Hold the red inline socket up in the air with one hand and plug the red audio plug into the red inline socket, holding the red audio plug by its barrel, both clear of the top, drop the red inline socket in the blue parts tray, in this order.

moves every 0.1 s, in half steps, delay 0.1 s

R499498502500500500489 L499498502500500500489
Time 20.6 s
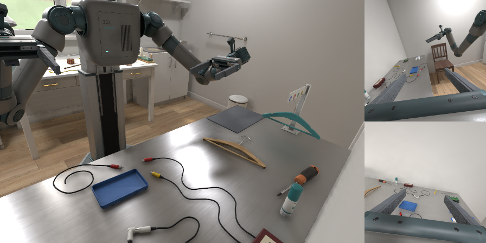C528 R410540366571522434432498427128e330600431 L524553456429521433432507573128e538582566

R503504503501498502500 L495502495501500498500
R510512503503494505479 L489506480504500495488
R525530501505488512500 L477516454509502490500
R540550498507482519489 L465526424514504485489
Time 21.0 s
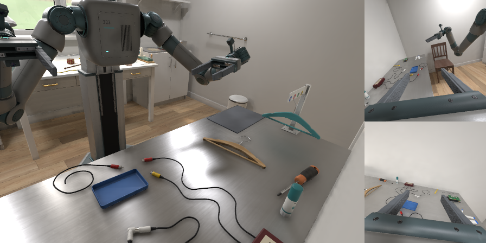C528 R411541366572524435434498425106e329600431 L523554454430523433433508573106e538582565

R552566500510476525500 L454538401520504481500
R558574499512474530489 L450544387521504477489
R560578502512472532500 L447546384523504475500
R559578504512470532488 L445546383524504473488
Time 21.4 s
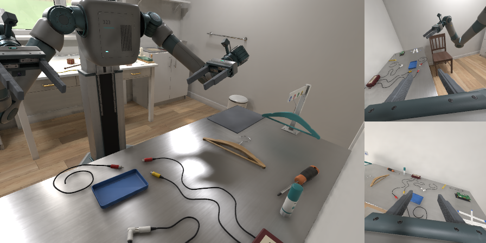C528 R420552365575539447445493417084e328596427 L515561437431538438436507576084e539577552

R557580503514470533500 L445548383524504473500
R557578503514470531489 L447550384524504473489
R557580505514470531500 L446554386524504473500e462450374
R557580505512470532489 L446556388522504473489
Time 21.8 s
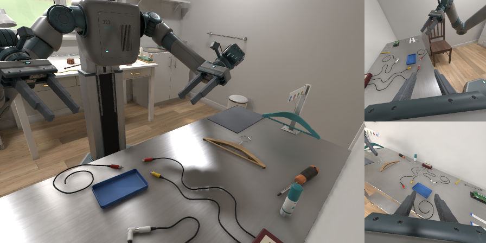C528 R430566365574556464462492408061e328589419 L506569416436556447439505579061e537569531

R554580506512470532500e548472453 L445560390522504473500
R552578506512472532494 L444562394522504473494
R552578508512472530500 L445566398524504473500
R550578507512472530500 L445570404521502475500
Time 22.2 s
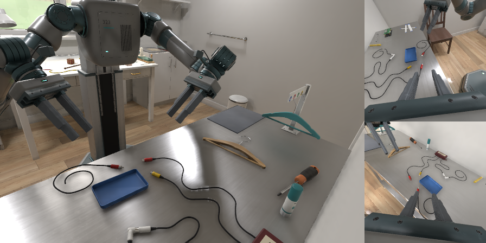C528 R440580365567572481479493402044e334584411 L497580397443571458443503582044e528559509

R542572507511474528500 L450570418519502476500
R535560508510478523500 L455566436516502479500
R527544507507482519500 L466554458513502483500
R519530507505488514500 L477540477509500488500
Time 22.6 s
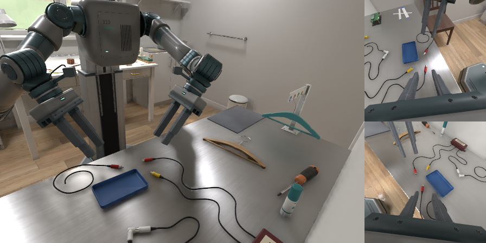C528 R447593366556582496495498400044e344581405 L488592383452582468445500583044e514550491

R511516505 L486524490
R505506504501498504500 L494510498501500496500
R501500502
hold
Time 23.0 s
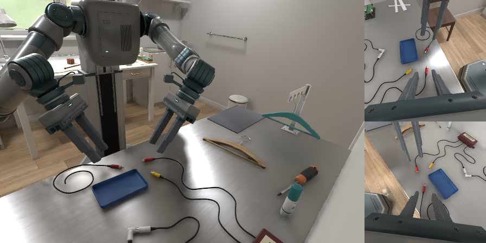C528 R449596366552585499499500400044e349580403 L486596381455585471445500583044e508547486

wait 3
R499496504 L498496506
R499494504
hold
hold
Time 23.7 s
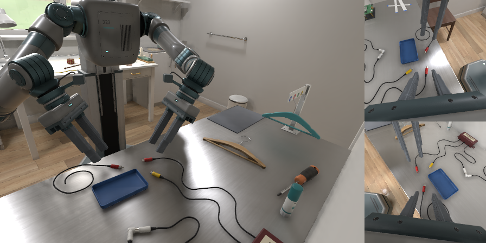C528 R449596366552585499499500400044e349580403 L486596381456585471445500583044e508547486

hold
hold
R512510508500500500492 L493510502500502500492
R525522513500502500488e524520511 L487524501500506500488
R536536514e531528515 L482538497500508500500
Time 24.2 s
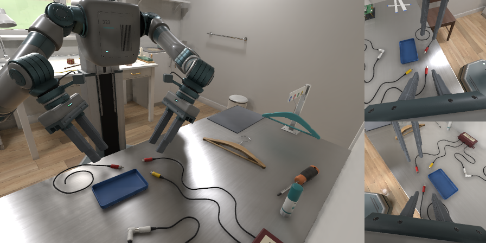C528 R449596366552585499499500400044e349580403 L486596381456585471445500584036e508547486

R538542512500504500495 L481544495500508500495
R531542506 L479540494500508500500
R526536505498502499496 L482532497501506498496
R518526503 L486522498
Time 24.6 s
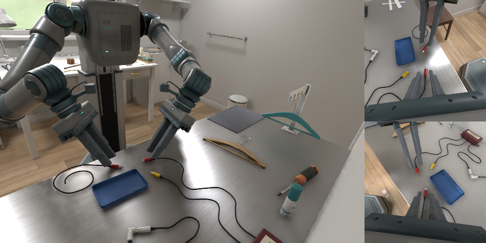C528 R455603368552585499497500400027e354584406 L483603380454585473449500586027e503548483

R512516503 L492514500
hold
hold
hold
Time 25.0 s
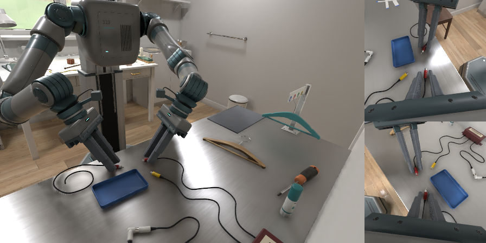C528 R458607368552585498497500400023e355586407 L481607379454585474451500587023e500548481

R501498504500500500495 L498498506500500500495
hold
R501498504500500500482 L498498506500500500482
R499496502
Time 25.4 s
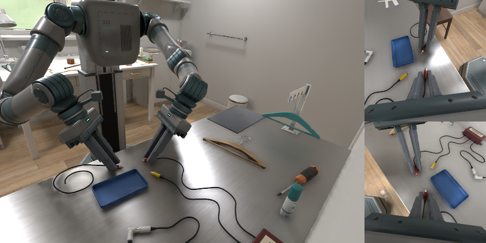C528 R458607368552585498497500400018e355586407 L481607379454585474451500587018e499548481

R499498502
hold
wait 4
L500496506
hold
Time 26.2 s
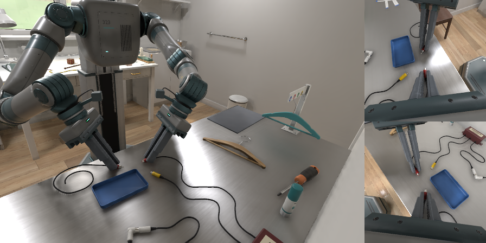C528 R458607368552585498497500400010e355586407 L481607379454585474451500587011e499548481

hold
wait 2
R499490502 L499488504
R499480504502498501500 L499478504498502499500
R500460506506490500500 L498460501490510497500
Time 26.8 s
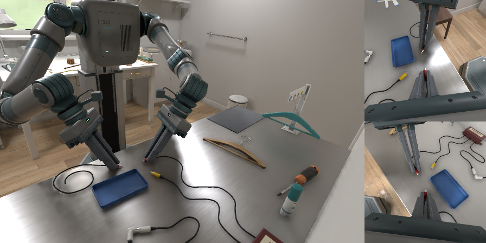C528 R458607368552585498497500400010e355586407 L481607379454585474451500587011e500548481

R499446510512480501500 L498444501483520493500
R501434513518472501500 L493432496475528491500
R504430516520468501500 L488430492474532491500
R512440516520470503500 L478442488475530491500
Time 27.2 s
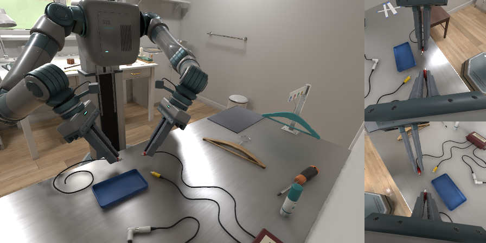C528 R458600369552585508506506400012e358581403 L480599378455584472459508591012e503547483

R522454516516474502500e545448465 L469458485479526492500
R523472515512482501500 L470476490485518494500
R518484511506488500500 L475488493490512497500
R510494509 L485494500494506498500
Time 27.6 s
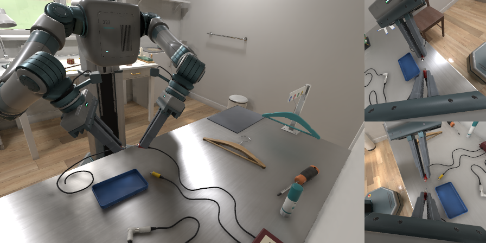C528 R461592371548584525521516404010e365573397 L476591376454583468474522594011e503544482

R507496506500498500500 L493496502
hold
hold
hold
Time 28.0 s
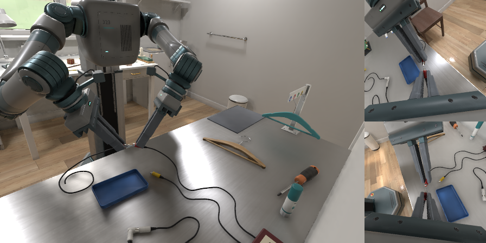C528 R462591372547584527524517404010e366572396 L474591375454582468477524594011e503545482

R499496504498498506500e508486492 L499496504496496493500e501512504
R499494504497498512500e512472485 L501496504492494483500
R499492504495496519500e517456476 L500494506486492474500
R499492504494496523500e520446472 L500492506484492469500
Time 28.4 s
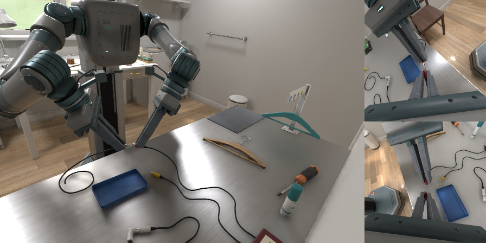C528 R462591372545585527524517404010e367570395 L474591375457584466476526593011e504546483

R499492504494496521500e521448475 L500492506485492471500
R498492501495498517500e519460482 L499494504488494476500
Re513474489 L499496504
R497496503498500506500 L497496503496498493500
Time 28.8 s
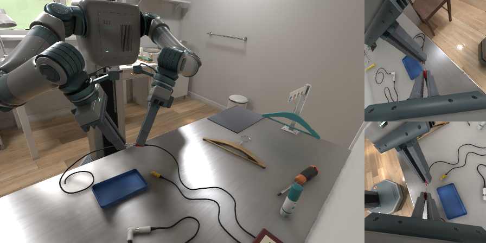C528 R462590372534591525524517404010e369562391 L475590375473586457478538590011e508549487

R499498504
hold
hold
hold
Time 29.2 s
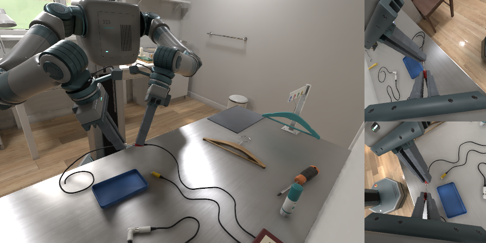C528 R462590372531592524523517404010e370560390 L474590375477586455478541589011e509549487

hold
hold
L499498502
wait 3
R505498505
R508500508e505494497
R511500507e504488495
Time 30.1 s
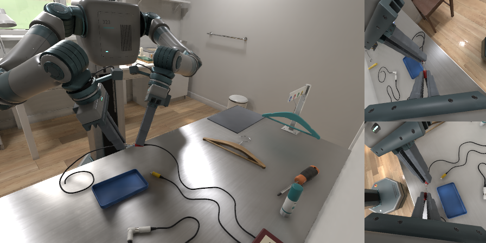C528 R462590372531592524523517404010e370560390 L474590375477586455478541589011e509549487

R511498507e502482492
R511496505
R509498505
R509498505
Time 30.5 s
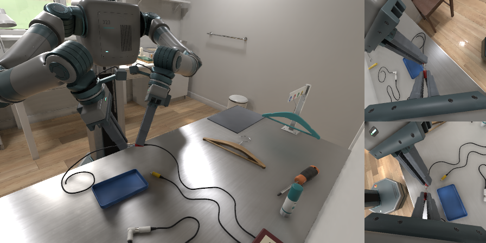C528 R464590373531592524523517404010e370558389 L475590375477586455478540589011e509550487

R509498506 L499496502
hold
hold
hold
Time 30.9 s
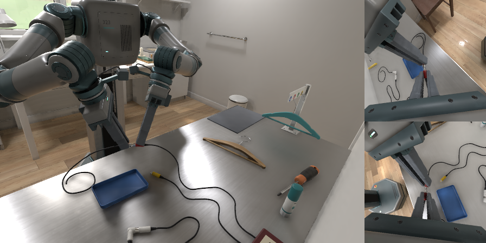C528 R465590373531592524523517404010e371558389 L475590375477586455478540589011e509549487

R503498505499498502500 L498496501500500500500
R503496505499498504500 L498496501501502498500
R503496505498496506500 L498496501499502496500
R501496504498496506500 L498496501499502496500
hold
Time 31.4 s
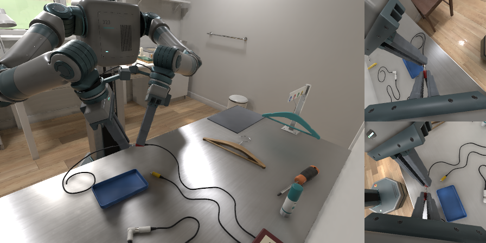C528 R465590373529593524523517404010e372557389 L475590375478587456479540589011e509549487

hold
hold
R503498505
R505498505 L495498503
hold
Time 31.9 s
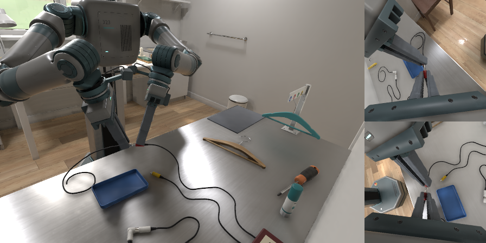C528 R465590373527593523524517404010e373556389 L475590375479587456479540589011e508548487

R507496506 L493496502
hold
hold
hold
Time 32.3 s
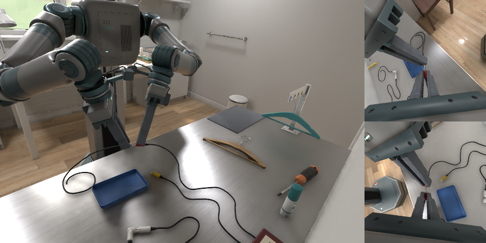C528 R465590373527594523524517404010e374556389 L475590375480587456479540589011e509548487

R499496504 L493498502
R491496504
R484496506 L494498507
R480496511e478494496 L494498513
R481496518e474490495 L499498520
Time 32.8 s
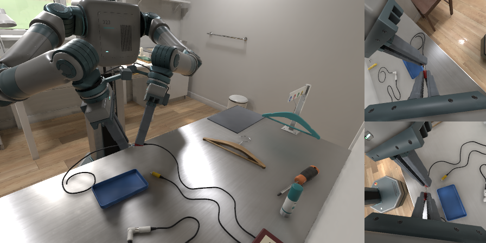C528 R464590373527593523524517404010e372556389 L474590375478587456480541589011e508548487

R482498520e477486494 L502500523
R485498517 L505500520
hold
hold
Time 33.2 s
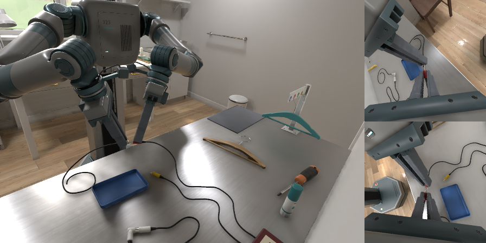C528 R462590376528593523524517404010e368555388 L472589378477586455480541589011e510550488

hold
R499496502
R507496504
R513496506
R515496506
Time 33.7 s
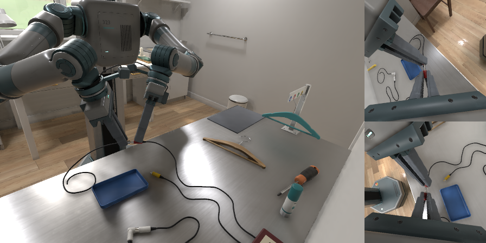C528 R463590376528593524524517405010e368555388 L473590378478587455480541589011e511550489

R511496505505500505500
R509494506510500509500
R505494505513500514500
R505494504515498514500e547476496
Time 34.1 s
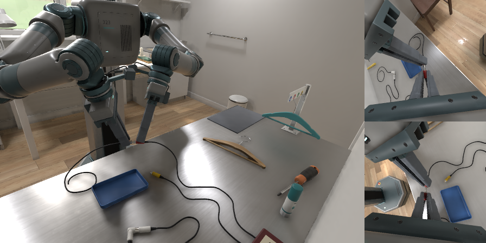C528 R465590376524593527524521405010e372554388 L474590379479587456480540589011e511550489

R505496504516494509500
R505496504518492503500e528476495
R505498504516492494500
R503498503512494487500
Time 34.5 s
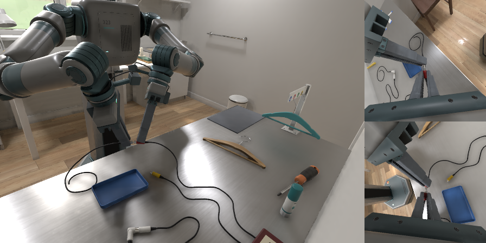C528 R465590376518592536525531408010e378550387 L475590379479587456479540589011e511550489

R503498505505500483500
R502498507499508481500
R504496509491514487500
R504496509487516494500
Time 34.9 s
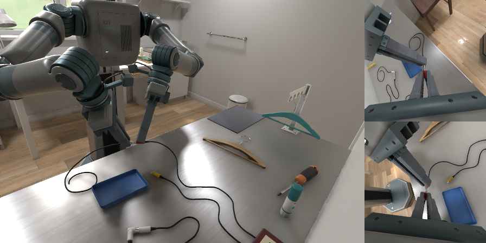C528 R465590376525589538526531409010e374551387 L474590379479587456480541589011e511550489

R504494507483510502500
R505494505482504504500
R503496503483498502500
R503496503486492496500
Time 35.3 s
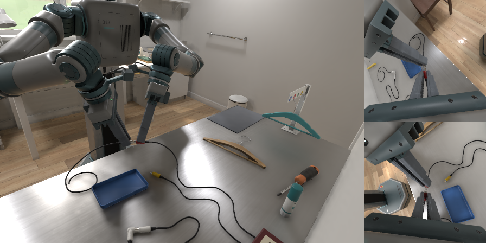C528 R465590377526593527521522405010e371551387 L475590379479587455480541589011e511550489

hold
hold
hold
hold
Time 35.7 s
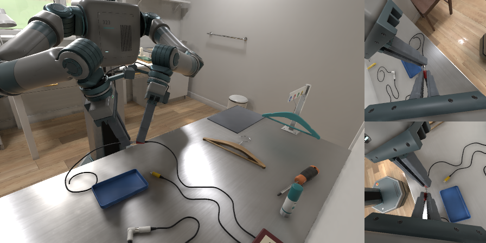C528 R465590376526594524524518404010e370551387 L474590379479587456480540589011e511550489

R505496505507498498500 L493498502499502502500
R507496506515498500500 L491498502
R507496506522500502500 L489498501
R509496506524500502500
R509496506524500502500 L489498501499504504500
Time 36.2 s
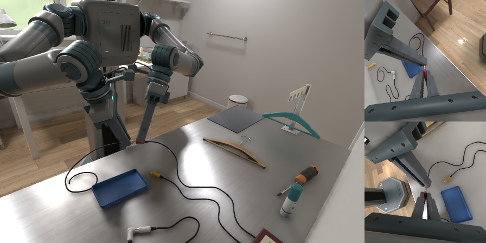C528 R465590376525592530524524406010e372551387 L474590379479587456479540589011e511550489

R509496506522500502500 L487496501
R509496506522500502500 L485496500
R509494506518500501500
R509494506513500499500
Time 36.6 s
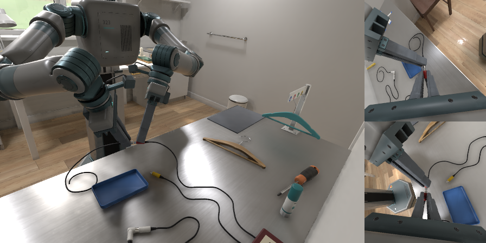C528 R465590376523588542523537410010e377551387 L474590379479587456480540589011e511550489

R511496507507500498500
R510496509
L485496502497502503500
hold
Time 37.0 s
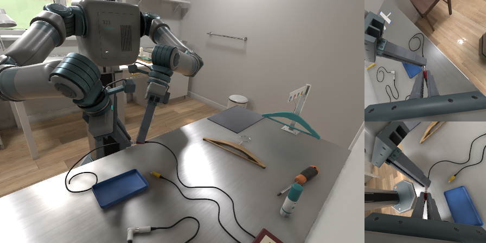C528 R465590376521586547522542412011e379550387 L474590379479587456480540589011e511550488

L485498500
R509496506
R509496506501500498500 L485496500499502502500
R509494506500500500500e511486497 L487496501500502500500
R509494506499500502500e512480495 L487496501501502498500
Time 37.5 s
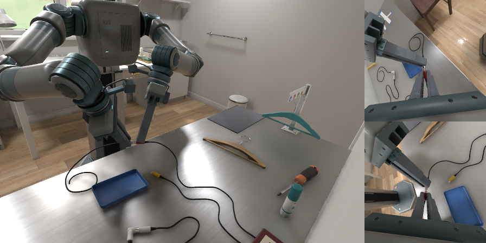C528 R465590376521586547522542412011e379550387 L474590379479587456480540589011e511550489

R507496506499502504500e512480495 L487496501499502498500
R507496506 L489496501499502498500
R507496506499500502500 L489496501501502498500
R507496506499500502500 L491496502501502498500
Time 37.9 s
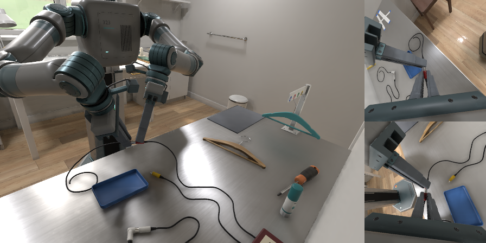C528 R466590376519587546521542412011e380547386 L474590378482588456481541589011e510549488

L489496501501502498500
R507496506
L489496501
hold
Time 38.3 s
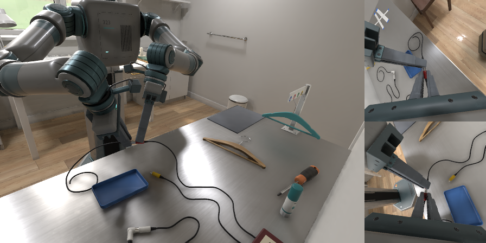C528 R466590376517587546520542412011e381547386 L474590378483589457482540590011e510548487

hold
R509496506497500497500 L489496501
R511496507493500496500 L487496501
R512496508489500495500 L484496500
R512496508487500494500
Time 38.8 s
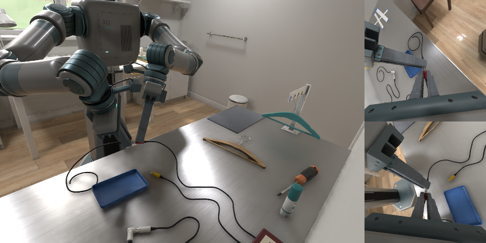C528 R466590376517588544520541411011e380546386 L474590378484589457482540590011e509548487

R514496508488500492500 L479496501
R516496509488500492500 L479496501
R516496509489500493500 L477496500
R514496508491500494500
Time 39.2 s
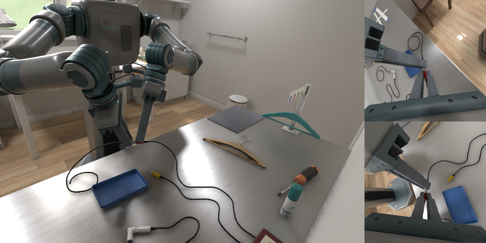C528 R466590377518591537521533408011e378546386 L474590378485589457482540590011e509548487

hold
hold
R514496508
hold
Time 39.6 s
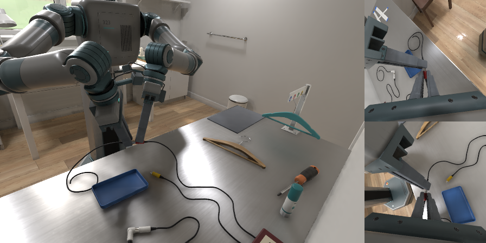C528 R466590377518592534521530407011e377546386 L474590378485589457481540590011e509548487

hold
R514494508503502497500
R512494508505502497500 L479494501499504502500
R511494507508500500500
R511496507508500500500 L484496500500504500500
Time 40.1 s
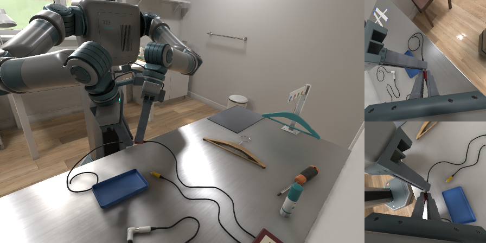C528 R467590377518592535521531407011e378546386 L473590378485589457482540590011e509548487

R511496507508500502500
hold
R511496507504500499500
L483496502
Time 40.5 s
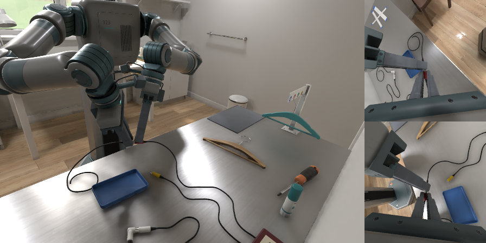C528 R467590377515591538520535408011e380546386 L473590378486590458482540590011e508547486

hold
hold
R511496507 L481496501498504501500
R512496508502500499500
R512496508504500499500 L481496501500504500500
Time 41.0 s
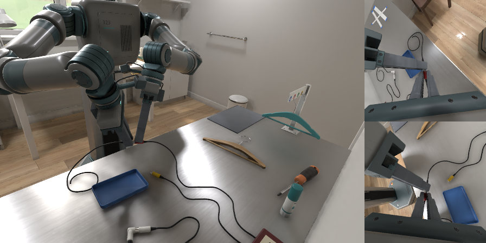C528 R467590377515591539520536409011e381545386 L473590378487590458483540590011e508547486

R514496508506500500500 L479496501
L479496501499504502500
R514494508 L477496500
hold
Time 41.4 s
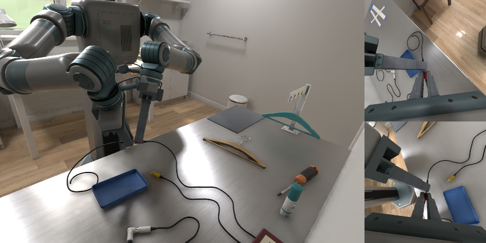C528 R467590377513590542519539410011e383545386 L473589378489590458483540590011e508546485

hold
R510496509 L481496501
R507496506 L485496502
R503496505 L491496504
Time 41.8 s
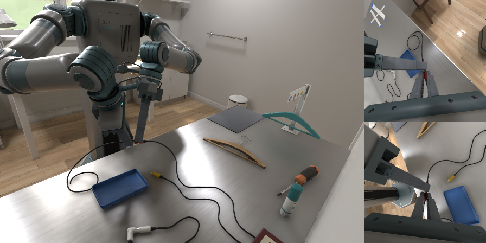C528 R467590377513590542519539410011e383545386 L473589378489590458483540590011e508546485

R501496504 L495496505
R497496503 L498498506
R495496503e497494497 L501498504
Re499492498 L503498505
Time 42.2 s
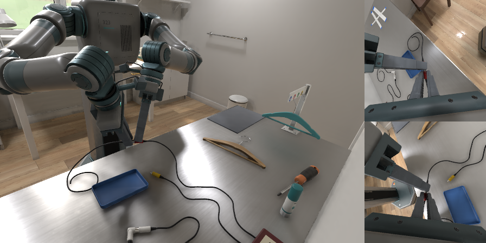C528 R466589377514590542519539410011e382545386 L473589378487590458484540590011e508546486

R496496501500500500500
hold
hold
L503500505501500498519
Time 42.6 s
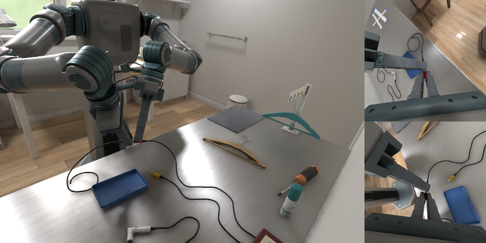C528 R466589377515590542519539410011e381544386 L473589378486589458484540590011e509546486

hold
hold
R499498504
L501496504
L500488506
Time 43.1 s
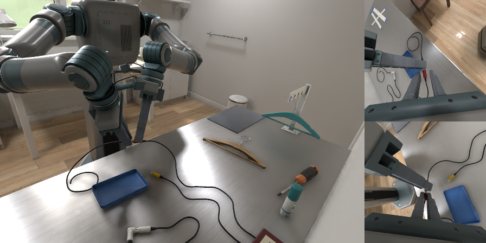C528 R466589377514590542519539410011e381544386 L473589378487590458484540590030e509546486

R499498502 L501478511
R494498490496500501500 L501456519
R490498475489502503500 L503438528500500500507
R480498445478502504500 L507416537
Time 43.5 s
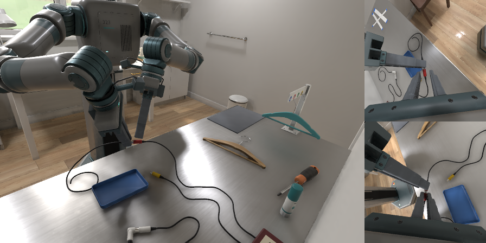C528 R465590376514590541519538410011e381544386 L473585380487590458484540590030e510545487

R472502420469504508500 L511406542500500500512e528462510
R465510401462504508500 L515400545e528460510
R462522394458506509500 L515400543499500502507e526458509
R465536401458504509500 L515418535e521464508
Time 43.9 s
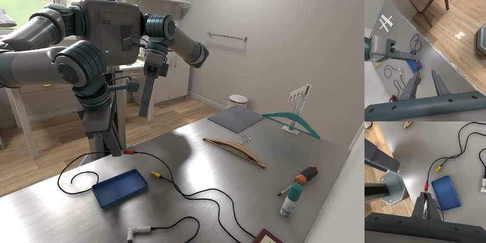C528 R461591362511596525516523404011e379541385 L475570387487590457484540590051e515539489

R471550417460504510500 L512438526
R480556443469502508500 L508464517
R489554466480502505500
R494540484489502501500
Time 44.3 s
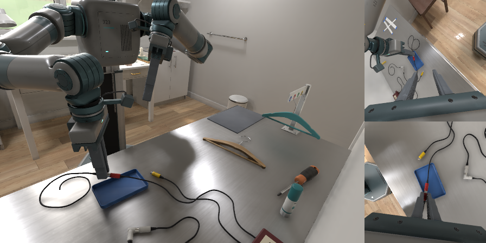C528 R456599348506600504513503401011e377540384 L477560390486589457484541590050e519534490

R497526495
R498514501
hold
hold
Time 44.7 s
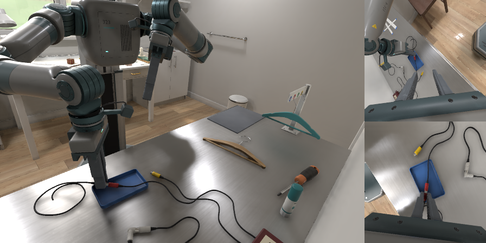C528 R456604347506600501512500401011e376543385 L477560390486589458484540590050e519533490

hold
L499498504
hold
R499496502500500500511
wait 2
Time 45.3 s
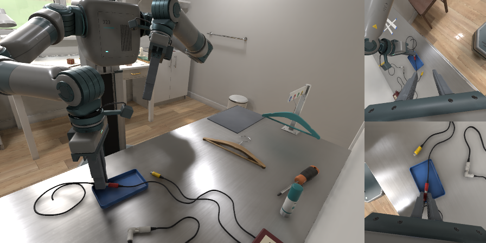C528 R455605347506600501512501401022e376543385 L477560390486589458484540590050e519533490

hold
R501492504
R501484504
R499466504
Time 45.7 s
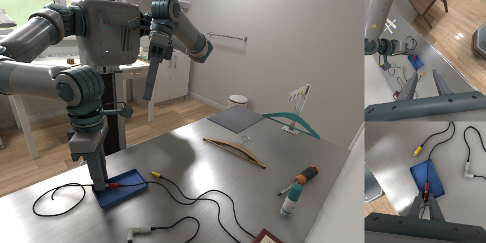C528 R455604347506600501512501401022e376543385 L477560390486589458484540590050e519533490

R498442501
R498418501500500500510
R495400503
R495392503499500502511
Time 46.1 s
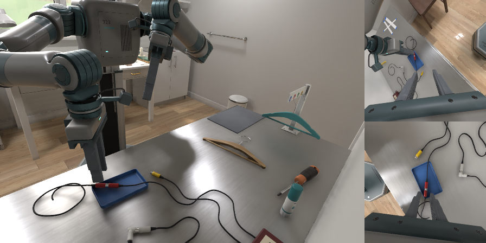C528 R455594347506600501512500401032e375539384 L477560390486589458484540590050e519533490

R495388503
R495398503500500500510
R495418503
R495446503
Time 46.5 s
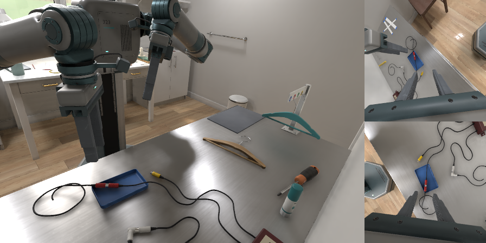C528 R454577347506600501512500401050e376531383 L477560391486589458484540590050e519533490

R497470503e509482498
Re506490500
hold
hold
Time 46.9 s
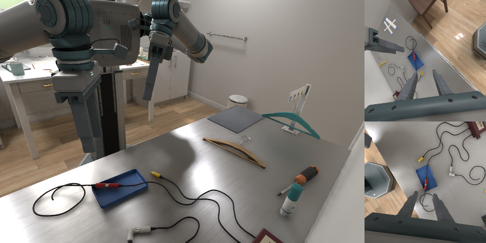C528 R454572346506600501512500401050e376527382 L477560390486589458484540590050e519533490

hold
hold
hold
hold
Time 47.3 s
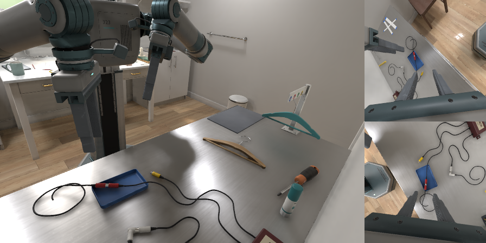C528 R454572346506600501512500401050e376527382 L477560390486589458484540590050e519533490

hold
hold
hold
hold
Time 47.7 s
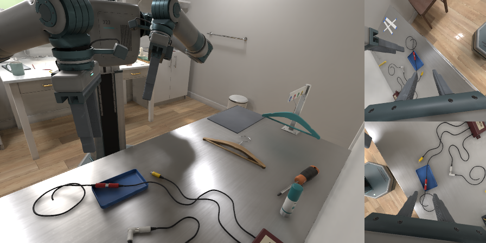C528 R454572346506600501512500401050e376527382 L477560390486589458484540590050e519533490

done
